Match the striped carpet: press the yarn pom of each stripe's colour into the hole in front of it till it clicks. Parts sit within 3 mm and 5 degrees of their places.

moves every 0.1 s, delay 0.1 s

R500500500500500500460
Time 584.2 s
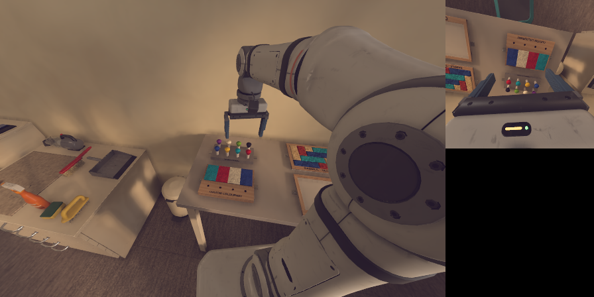C541 R517582357501600499400500492110e532518265

R500504504500500500460
R501511512500501500460
R501520521501502500460
R502527529502503500460
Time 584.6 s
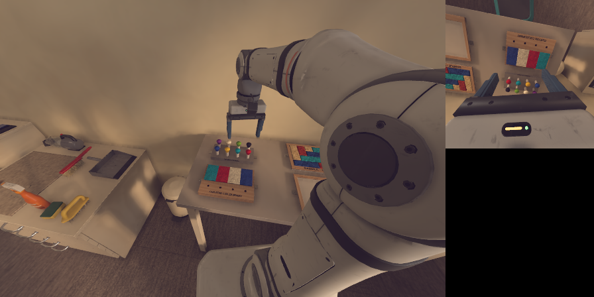C541 R518587362501600500400500493085e531518270

R502532533502504500460
R502534536503505500467
R502535537503506500500
R502534536504506500500
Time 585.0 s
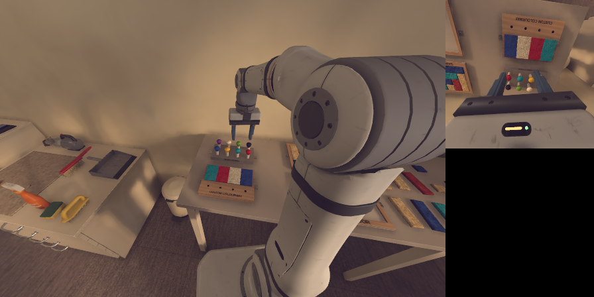C541 R519602377501600503400501500049e530520285

R503535536504506500500
R503536535504507500500
R502537534504506500500
R502538532504505500500
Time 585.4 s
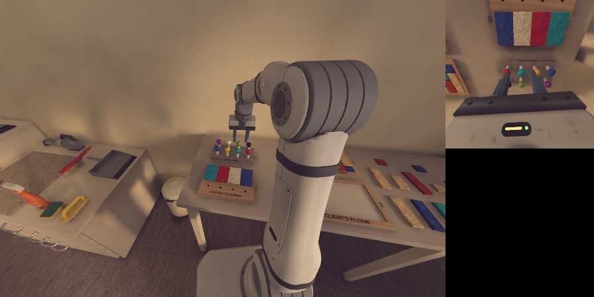C541 R520618392501600508400500510043e528524301

R502537528503505500500
R502536524503505500500
R501531517
R500523510502502500500
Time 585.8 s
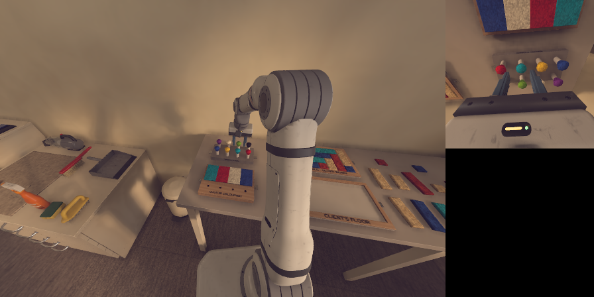C541 R521634402502599511401500516043e527530314

R500513505
hold
hold
hold
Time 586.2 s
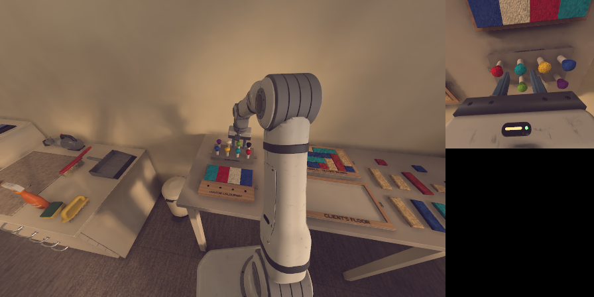C541 R520637404502599512401500517043e527532316

hold
R499508501
R499517502
R499524503
R500525503
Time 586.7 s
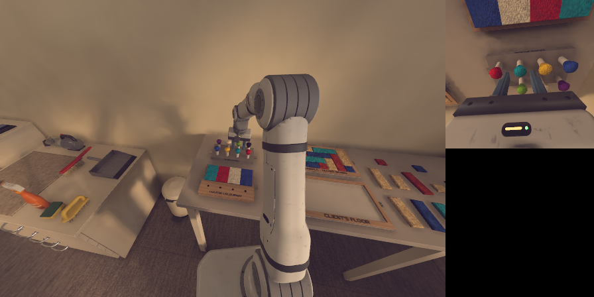C541 R520640404502599512401500517043e527533318

R500520503
R500514502500500500460
R500507501500500500460
R501503500500500500460
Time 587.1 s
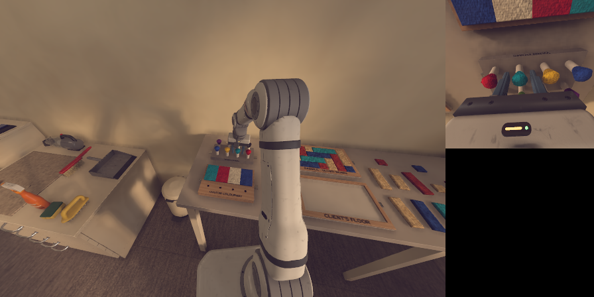C541 R520650405502599512401500517037e526536323

R501501500500500500467
R500499500
R500491500
R499481498
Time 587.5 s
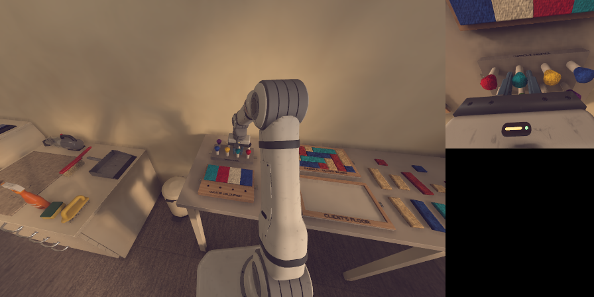C541 R520650405502599512401500517029e526536323

R493475489
R484475479
R476482469
R471491461
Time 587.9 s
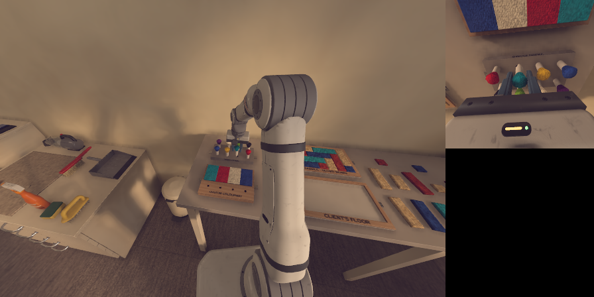C541 R516640399502599512401500517029e525530313

R469496458
R468497458
R469498458
R469499459
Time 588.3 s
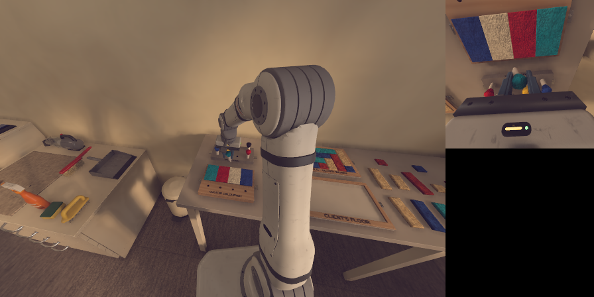C541 R502638382503599512401500517028e522524300

R468499459
R469499459
R471502461
R474506465499500501500
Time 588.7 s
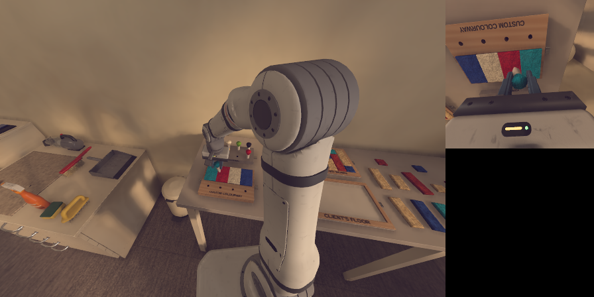C541 R489638364503599513401501517028e520522289

R481510476
R490511487
R496509495
R499505498
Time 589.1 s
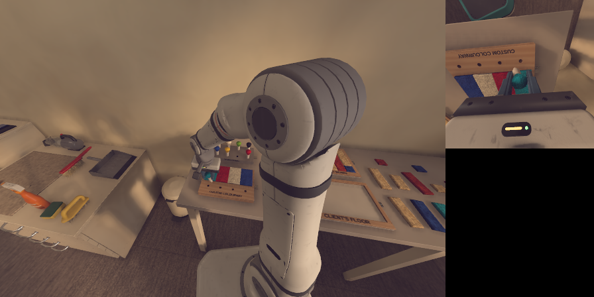C541 R482642355502599512401500517028e518522288

hold
hold
R500500501
hold
hold
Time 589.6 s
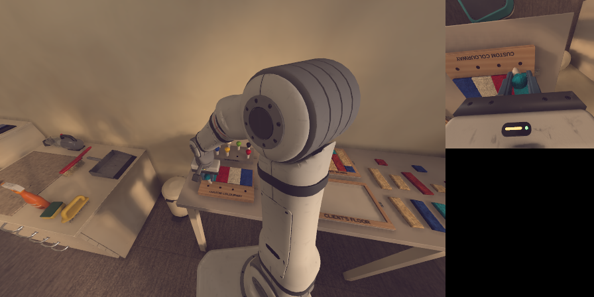C541 R482642355502599512401500517028e518522289

hold
R499500500499500503500
R498500500498500506500
R497500500496500509500
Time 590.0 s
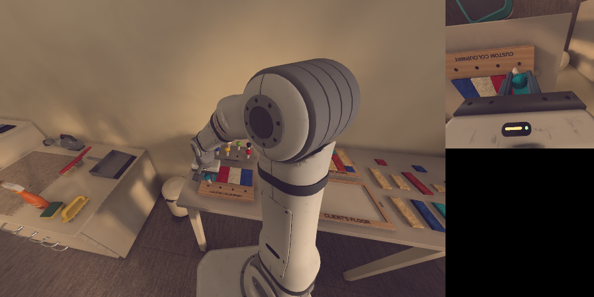C541 R481643355498599510402496517028e518522289

R495501500495500511500
R495501500496500511500
R497500500497501508500
hold
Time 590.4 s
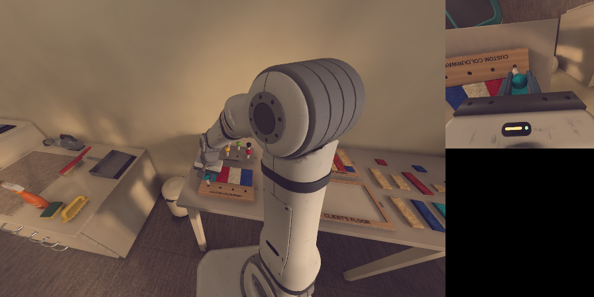C541 R479643355484599505403483518028e520522290

R500500500500500501500
hold
hold
hold
R500504499
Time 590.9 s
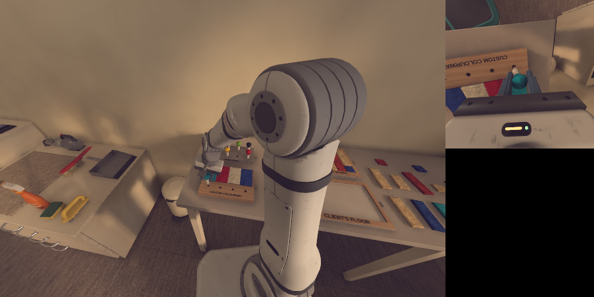C541 R479643355482598504403482518028e520522290

R501508499
R501510500
R500510500
R500512500
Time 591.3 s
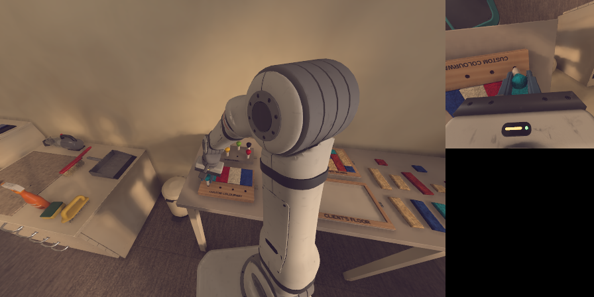C541 R480646354482598504403482518028e519523293

R500514500
R500514500
R500512500
R500512500
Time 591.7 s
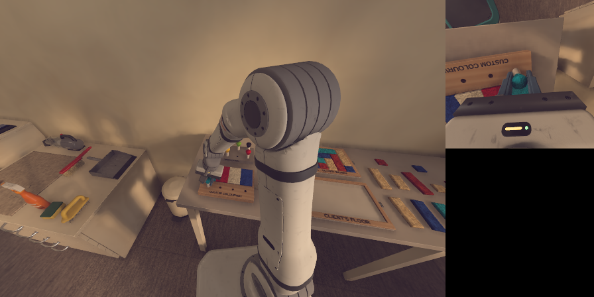C541 R479651355482598504403482518028e517524296

R500514500
hold
hold
R500509500
R500504499
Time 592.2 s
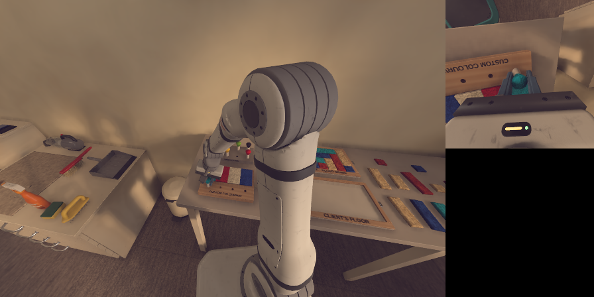C541 R479651355482598505403481518028e517524296

R500500499
R500497499
hold
hold
R500497499500500500524
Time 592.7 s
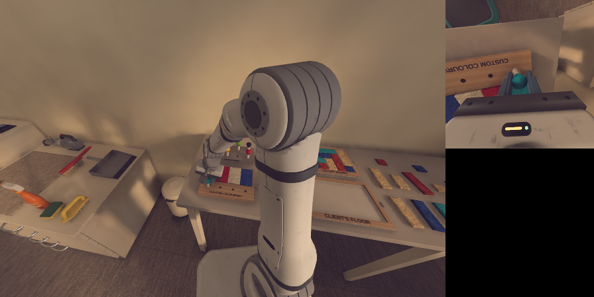C541 R479650354482598504403482519028e518523295

hold
hold
R500497500
R502490500
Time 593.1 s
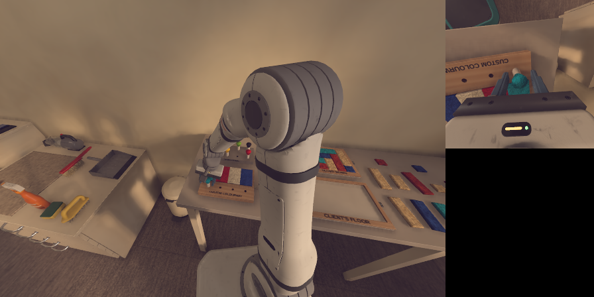C541 R479649354482598504403482519052e518523295

R504479499
R509467501
R514463505500500499500
R524472515500500498500
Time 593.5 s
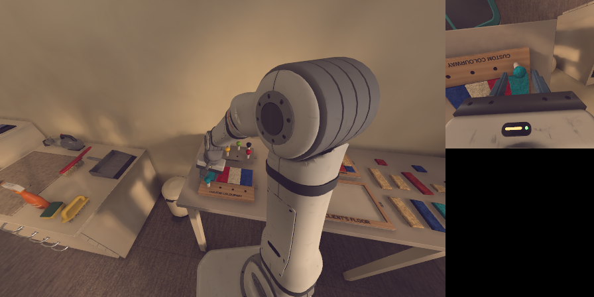C541 R482639355482598504403482519052e522521289

R532485526501500497491
R537496534501500496500
R538502535502500496500
R538504535502500495500
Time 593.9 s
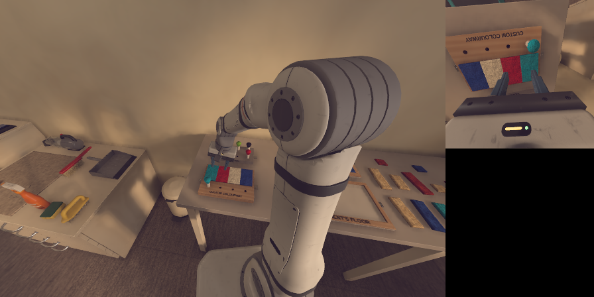C541 R496633366486599505403486518044e525521288

R538504536503500494500
R539504536503500494500
R539504535502500495500
R538504535502500495500
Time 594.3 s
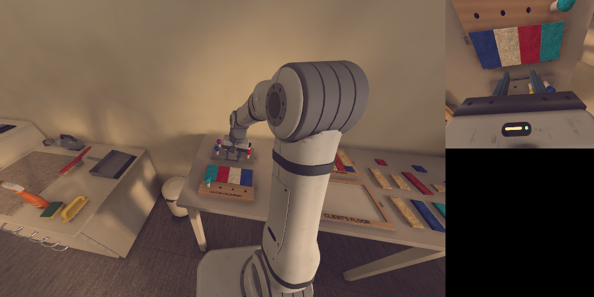C541 R513635381494599509402492518043e527523298

R537504535502500495500
R535503533502500496500
R532503530502500496500
R524504522
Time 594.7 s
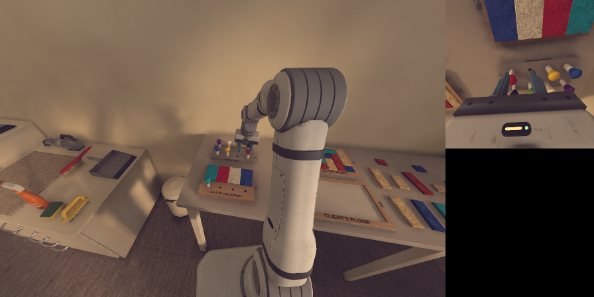C541 R530637397500599511402498518043e531529311

R516504514501500498500
R508502507
hold
hold
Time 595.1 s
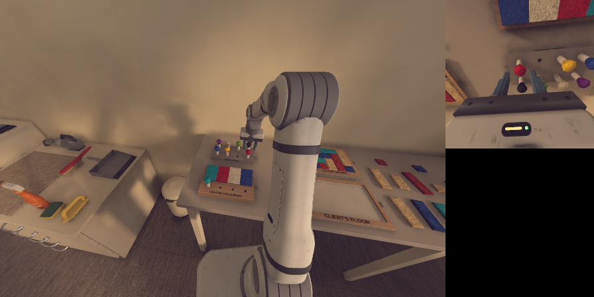C541 R535638401502599512402500517043e533531314

hold
R500508501
R500517503
R500522503
R500523503
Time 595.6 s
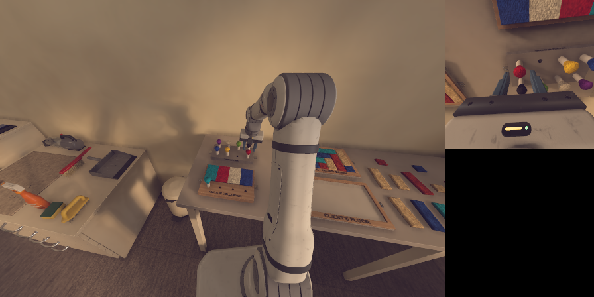C541 R535641402502599512402500517043e533532317

R500519502
R501514502500500500460
R501507500500500500460
R500503500500500500460
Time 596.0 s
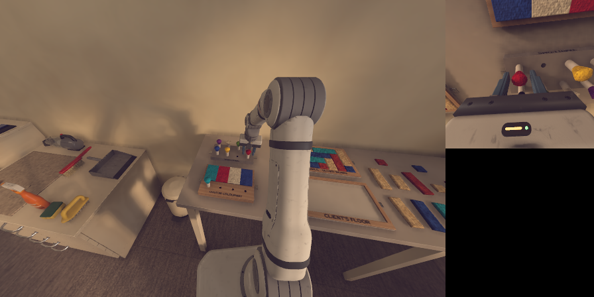C541 R535649403502599512402500517042e533535321

R500500500500500500467
R500498500
R500489500
R498478498
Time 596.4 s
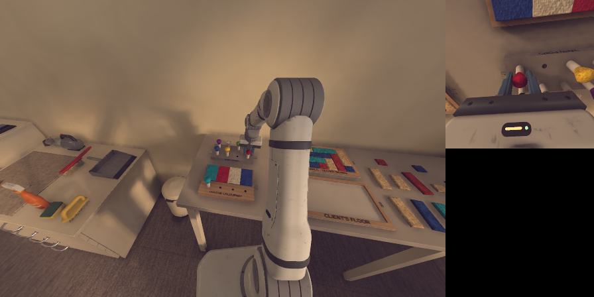C541 R535650403502599511402500517029e533535321

R492473489
R484475479
R477483469
R471491462
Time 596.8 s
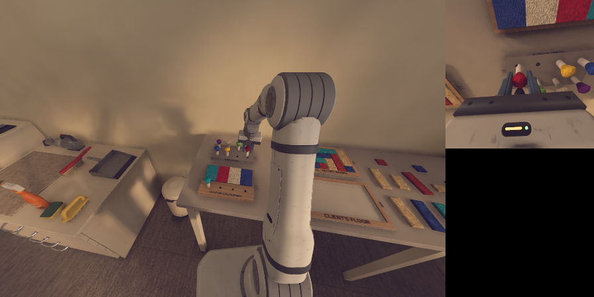C541 R531640398502599512402500517029e531530313

R469496459
R469498458
R469499459
R468499459
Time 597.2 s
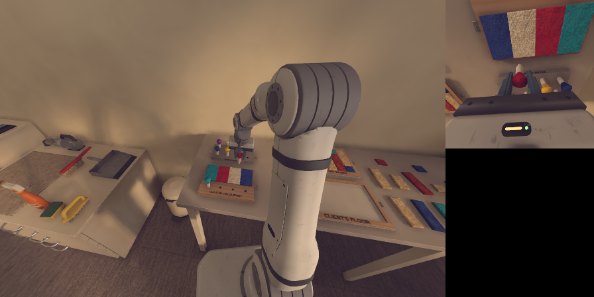C541 R517637379503599512402500518029e527523296

R468499459
R469500459
R471503461
R474507466
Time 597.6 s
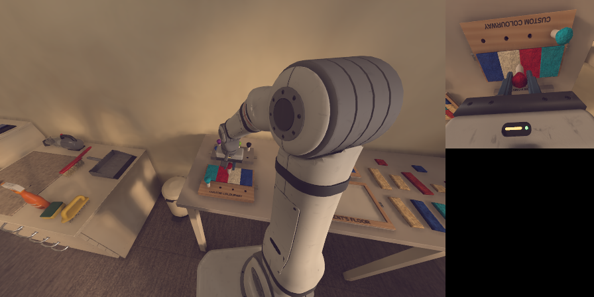C541 R503637362503599512402501518029e525520285

R482510477
R490512487
R496509494
R498504499500500501500
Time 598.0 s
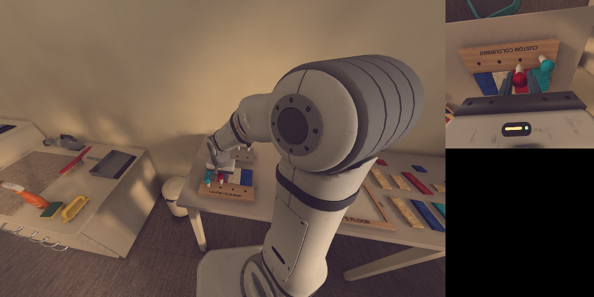C541 R496642353503599512402501517029e524520283

R500501500
hold
hold
hold
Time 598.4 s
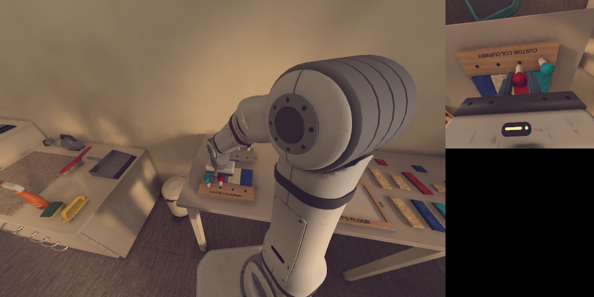C541 R496642353502599512402500518029e524520284

hold
R500504500
R499508500
R499510500
R500510500
R500512500
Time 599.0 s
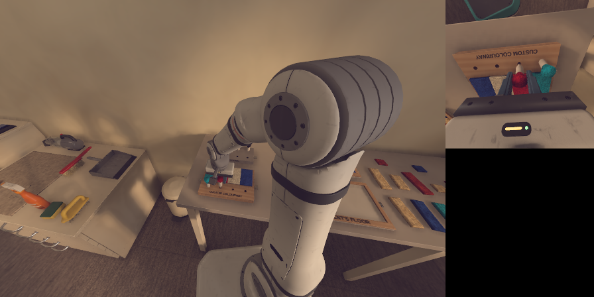C541 R496646353502599512402500517029e522521287

R500515500
R500514500
R500512500
R500512500
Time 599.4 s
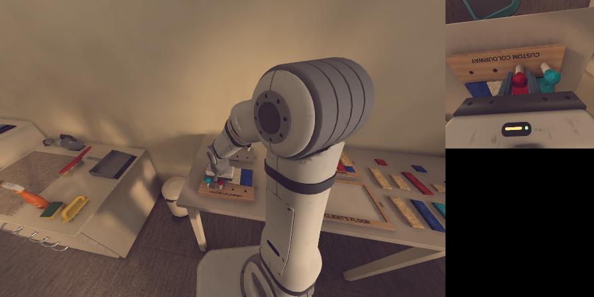C541 R496650353502599512402500517029e521522290

R500514500
hold
hold
R501509500
R501504500
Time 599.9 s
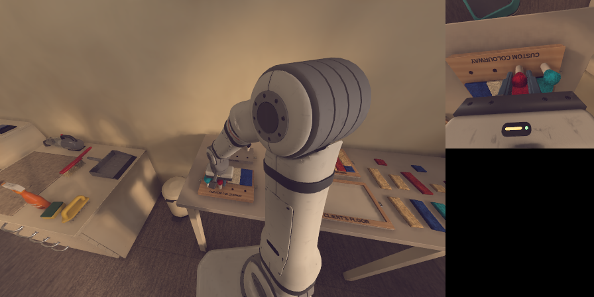C541 R495650353502599513402500517029e520522291

R501500500
R501497500
hold
R501496500
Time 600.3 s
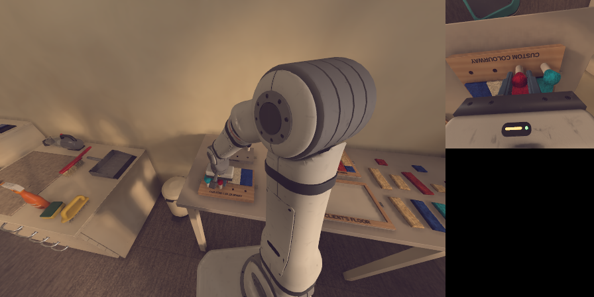C541 R496650353502599512402500517029e521521289

hold
hold
R501497500500500500515
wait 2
R500497501
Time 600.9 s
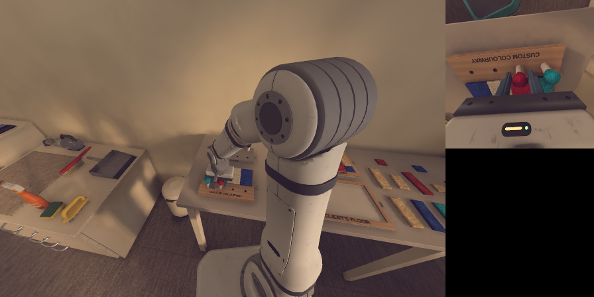C541 R496649353502599513402500517040e521521289

R500490505
R502482511
R504478524
R506479537
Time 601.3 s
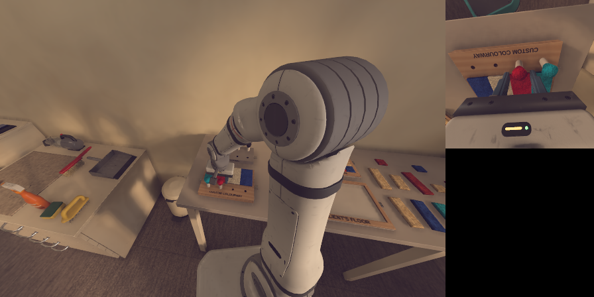C541 R496644356502599512402500518044e523521288

R508486546
R508493550
R508497551
R509498551
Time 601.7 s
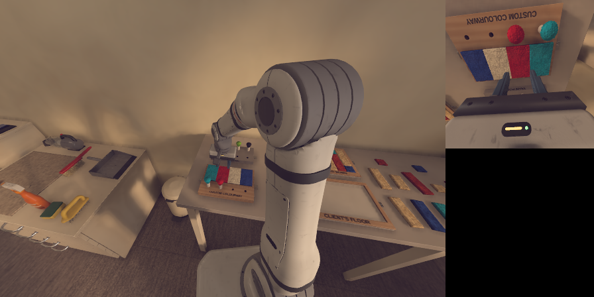C541 R499639373502599512402500518044e522523296

R509498551
R509498551
R509499552
R509499551
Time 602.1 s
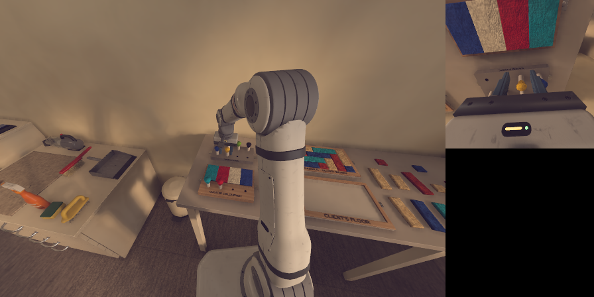C541 R504638399502599512402500518044e521532316

R508499548
R507499543
R506500533
R504501522
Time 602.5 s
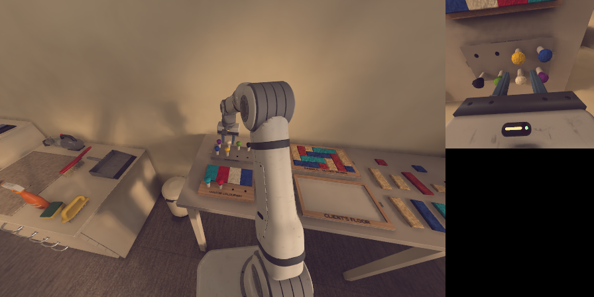C541 R507638416502599512402500518044e521539326

R501501511
hold
hold
hold
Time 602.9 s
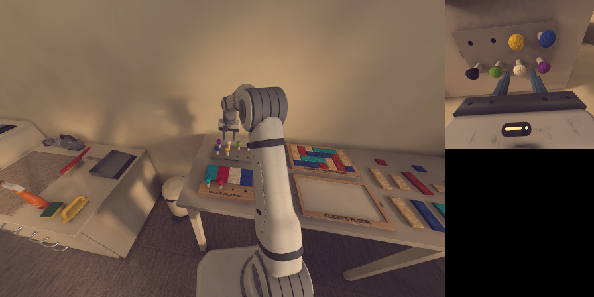C541 R508638423502599512402500518044e521543331

hold
R500508500
R501516501
R501522502
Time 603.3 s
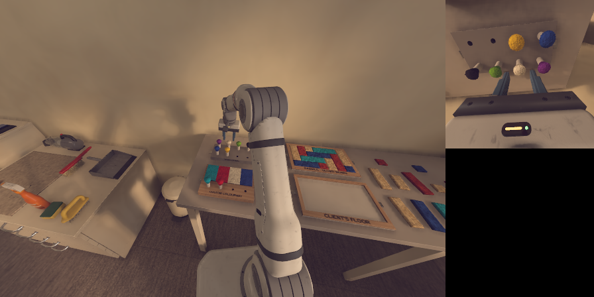C541 R508640423502599512402500518044e521544332

R501522503
R500519502
R500513502500500500460
R500507501500500500460
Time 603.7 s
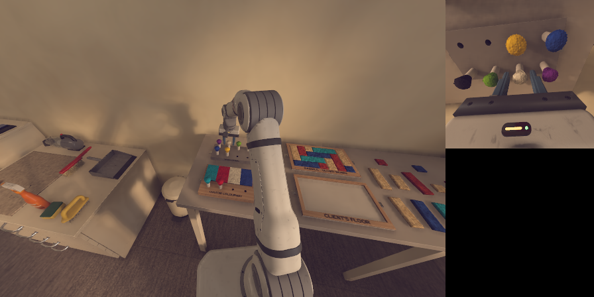C541 R508648424502599512402500518044e521546335

R500503500500500500460
R500500500500500500464
R500498499
R500488500
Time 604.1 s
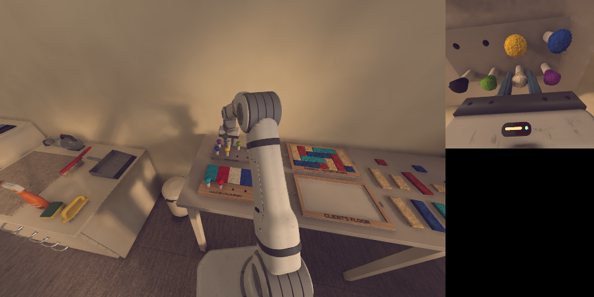C541 R508650424502599512402500518029e521547336

R500476499
R501467497
R501463493
R501463481
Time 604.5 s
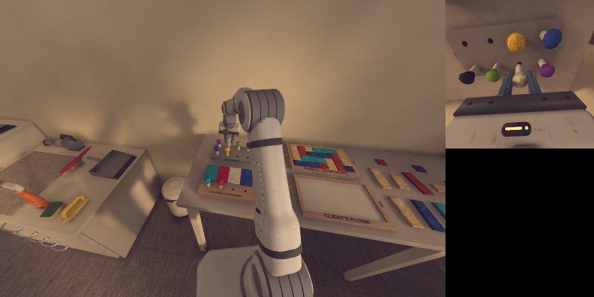C541 R508642423502599512402500518029e521544332

R501467468
R501480458
R501494453
R502504451
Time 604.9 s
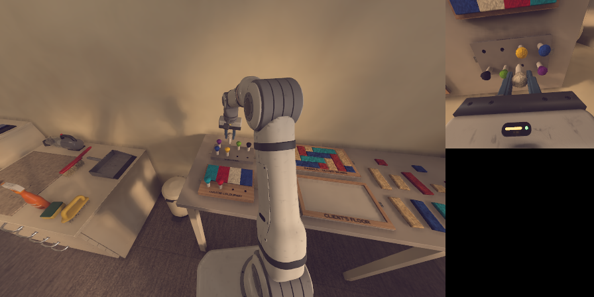C541 R509628411502599512402500518028e523534319

R502506450
R502507450
R502507450
R502508450
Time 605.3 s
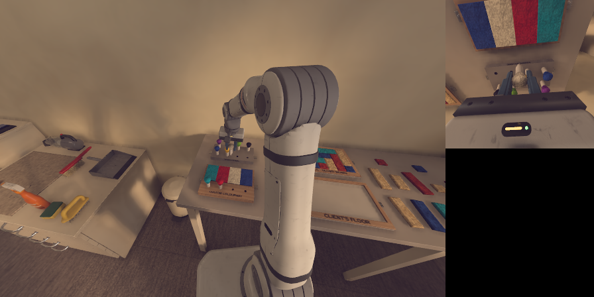C541 R509631390502599512402500518028e525525303

R502508450
R502508450
R502508451
R501511455
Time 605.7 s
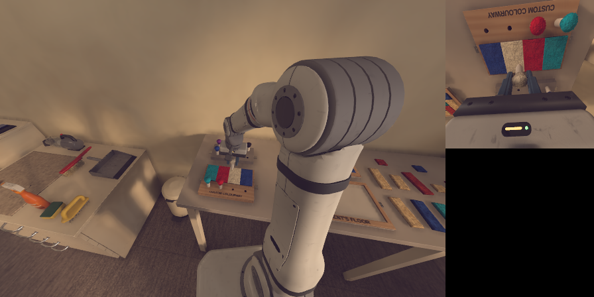C541 R510635365502599512402500518028e528520283

R501513461
R501514474
R501514485
R500510494
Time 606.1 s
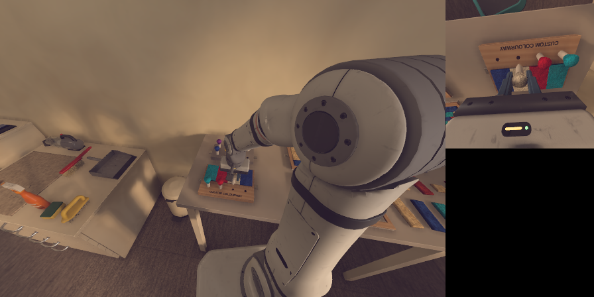C541 R511640351502599512402500517028e529519278

R500505499
hold
hold
hold
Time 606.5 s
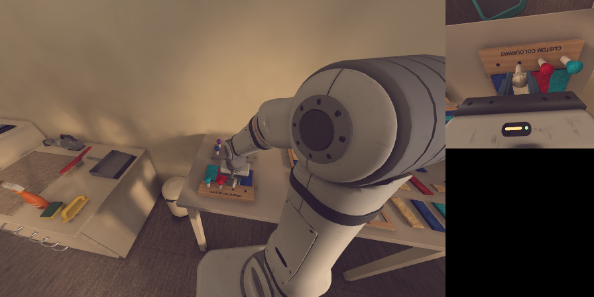C541 R511642350502599512402500517028e528519278

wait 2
R500504500
R499508500
R499510501
R500510500
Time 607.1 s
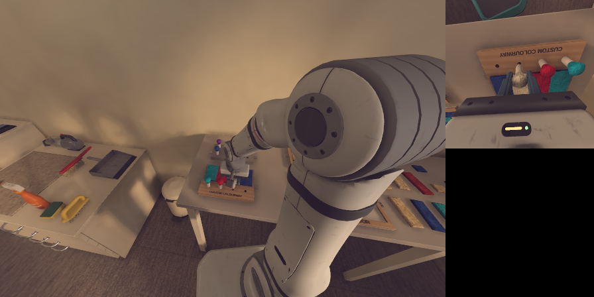C541 R510645350502599512402500517028e528519281

R500512500
R500514500
R500514500
R500512500
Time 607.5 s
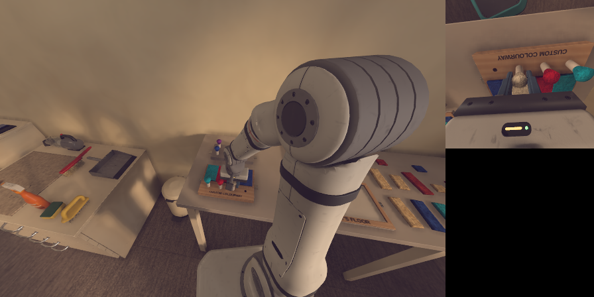C541 R510650350502599512402500517029e526520285

R500512500
R500514500
hold
R500513500
R500509500
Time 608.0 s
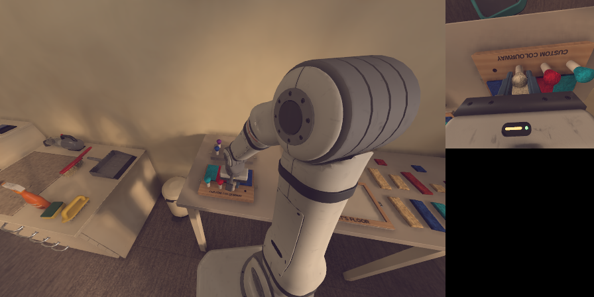C541 R510650351502599513402500517028e526520286

R500504500
R500500500
R500497500
R500496500
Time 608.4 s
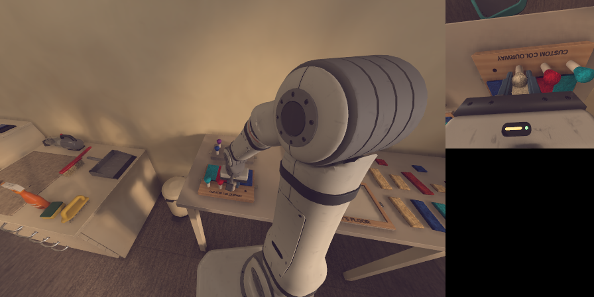C541 R510650350502599512402500517028e527520285

hold
hold
R500497500500500500515
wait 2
R500498500
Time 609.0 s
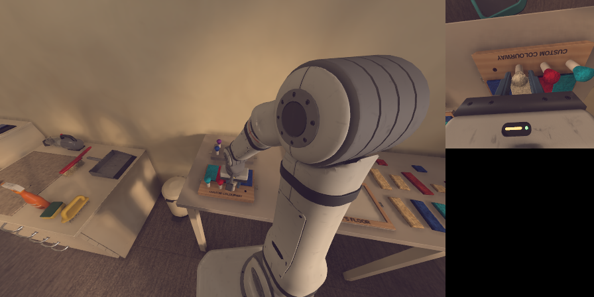C541 R510649350502599513402500517044e527520284

R500490504
R498481511
R494477525
R489479538
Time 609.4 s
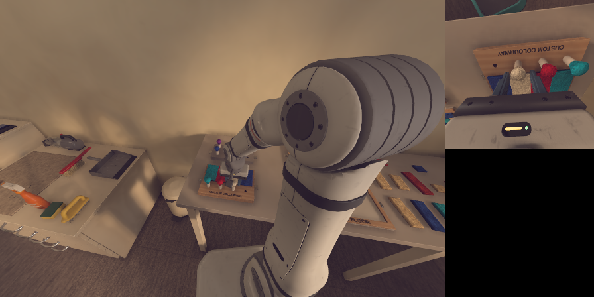C541 R510643354502599513402500517043e527520284

R485487546
R482493549
R481497551
R481498551
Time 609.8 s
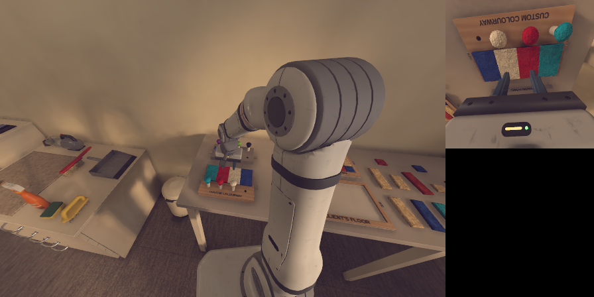C541 R503638374502599512402500518043e522524298

R481499550
R481498550
R482499548
R484499544
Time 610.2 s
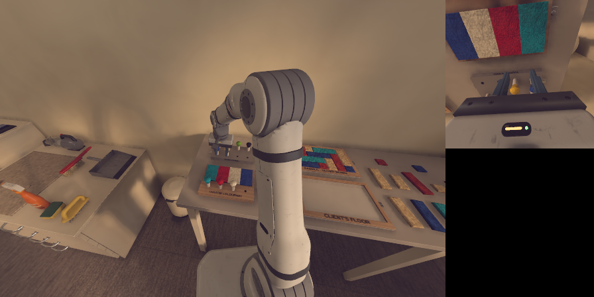C541 R495638396502599512402500518043e517532314

R488500533
R492501522
R496501511
R499500503
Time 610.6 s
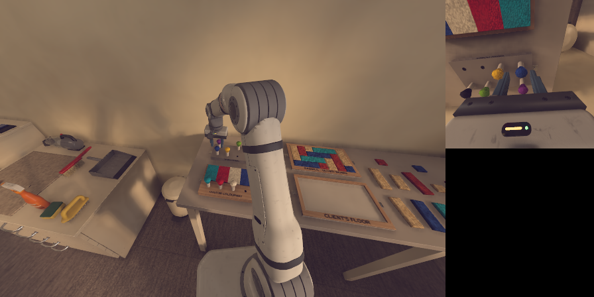C541 R490638409502599512402500518043e514537322

hold
hold
R500508501
R501516503
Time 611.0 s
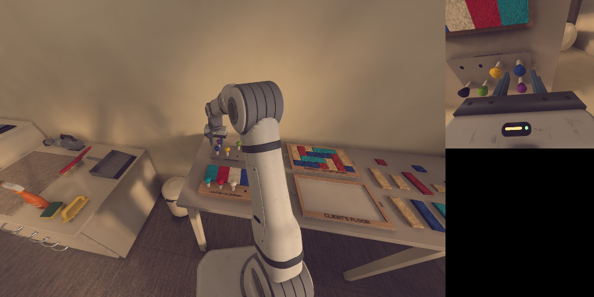C541 R490638409502599512402500518043e514537322

R501522503
R501523503
R500519502
R500513501500500500460
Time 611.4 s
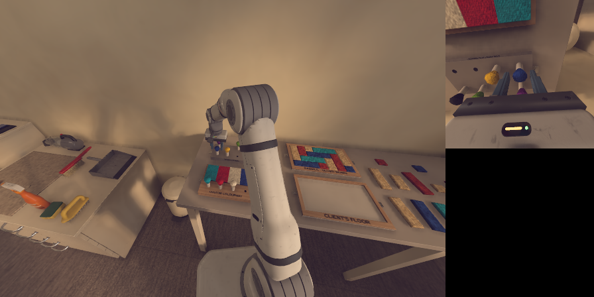C541 R491646410502599512402500518043e513540326

R500507500500500500460
R500503500500500500460
hold
R500498500
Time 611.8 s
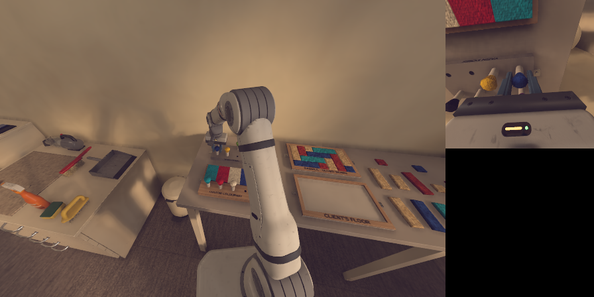C541 R491650411502599512402500518029e513542328

R500489500
R501477499
R503466495
R507463488
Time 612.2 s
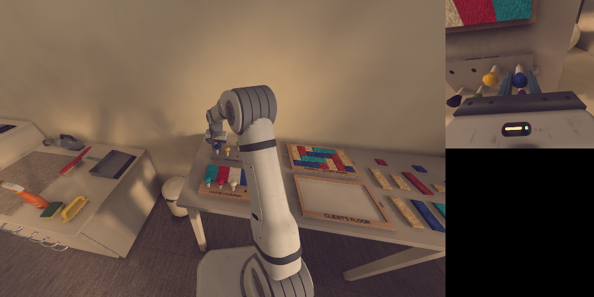C541 R491644410502599512402500518029e514538324

R514470475
R521480462
R524491455
R526499453
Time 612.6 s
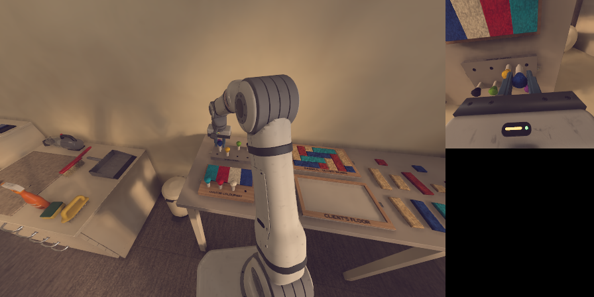C541 R496633400502599512402500518029e518531313

R526504454
R526505454
R526504453
R525504453
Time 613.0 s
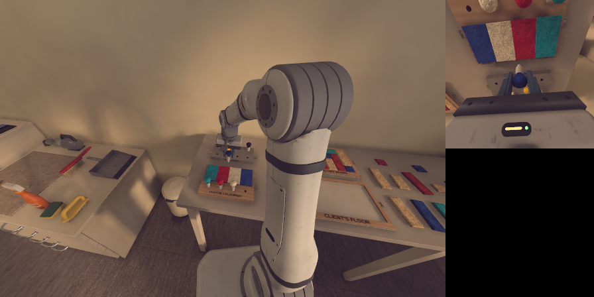C541 R507634380502599512402500517029e525523297

R525505454
R526506454
R524508457
R521510462
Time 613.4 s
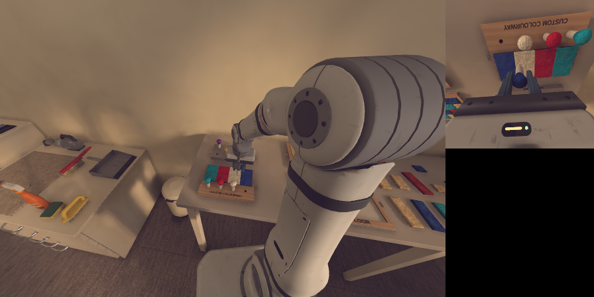C541 R520636358502599512402499518029e530519277

R515513474
R509514485
R503510494
R501504499
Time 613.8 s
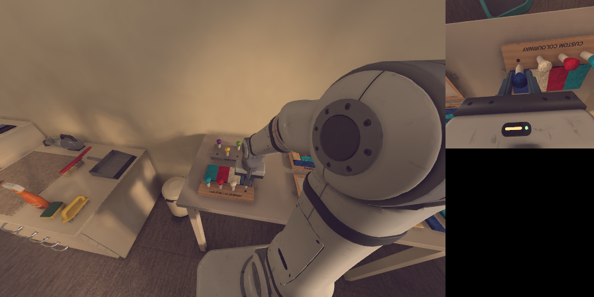C541 R525641347502599512402500518029e531518273

R500501500
hold
hold
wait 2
R500504500
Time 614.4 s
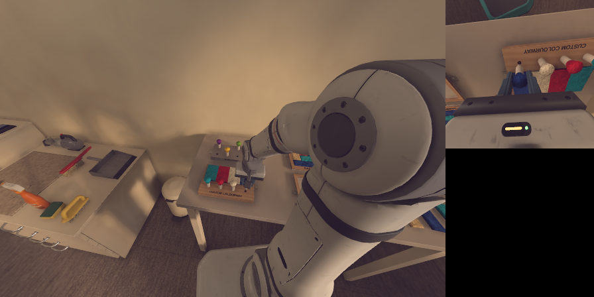C541 R525642347502599512402500518029e531518274

R499508500
R499510500
R500510500
R500512500
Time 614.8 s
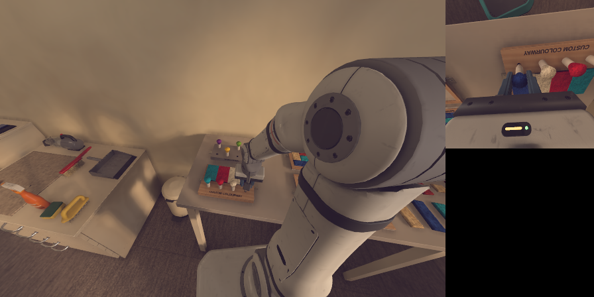C541 R525646347502599512402500517029e531519278

R500515500
R500514500
R500512500
R500513500
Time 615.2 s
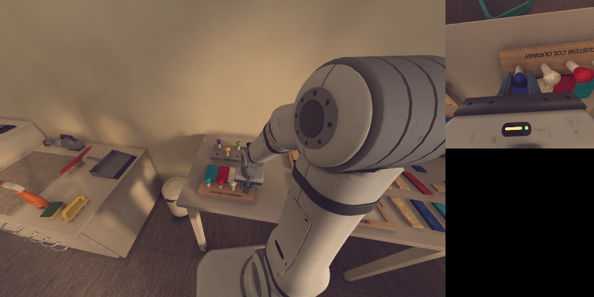C541 R525650348502599513402500518029e530519283

R500514500
R500515500
R500514500
R500509500
R500504500
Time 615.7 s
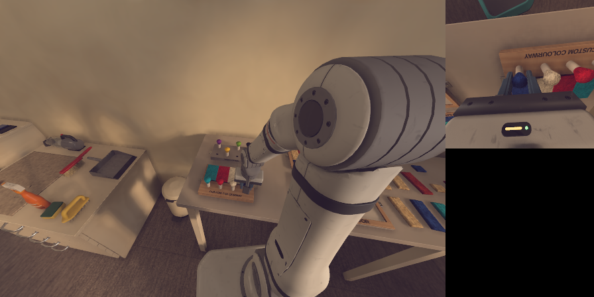C541 R525650348502599513402500518029e530519282

R500501500
R500498500
R500497500
hold
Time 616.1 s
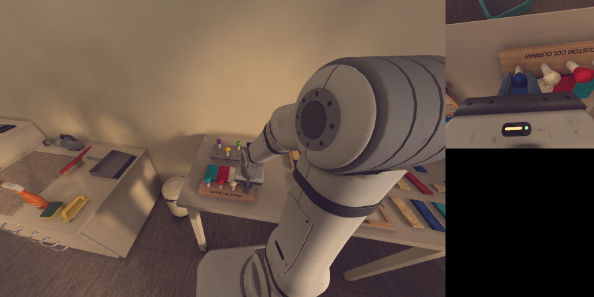C541 R525650347502599512402500518029e531519281

hold
R500497500500500500515
R500498500
R500497500
R500496500
R500490498
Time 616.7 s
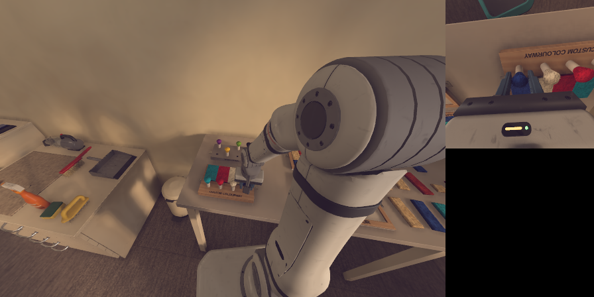C541 R525649347502599513402500518043e531519280

R500481497
R499470495
R499462495
R499459495
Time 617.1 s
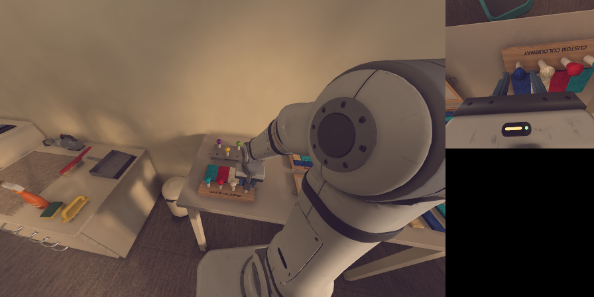C541 R525641346502599512402500518044e531518272

R499461495
R500469496
R500478497
R500488499
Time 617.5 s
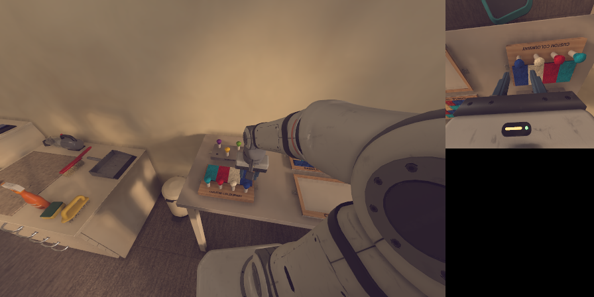C541 R525625344502599513402500518044e533518257

hold
hold
R500501500
hold
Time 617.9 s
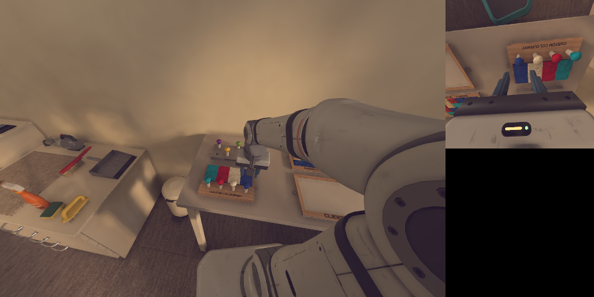C541 R525622344502599512402500518044e533519255

hold
hold
hold
hold
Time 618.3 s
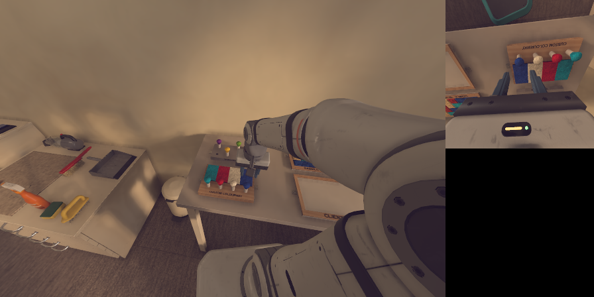C541 R525622344502599512402500518044e533519255

hold
hold
hold
hold
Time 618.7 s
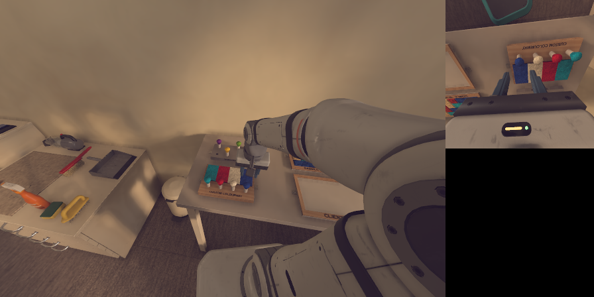C541 R525622344502599512402500518044e533519255

done
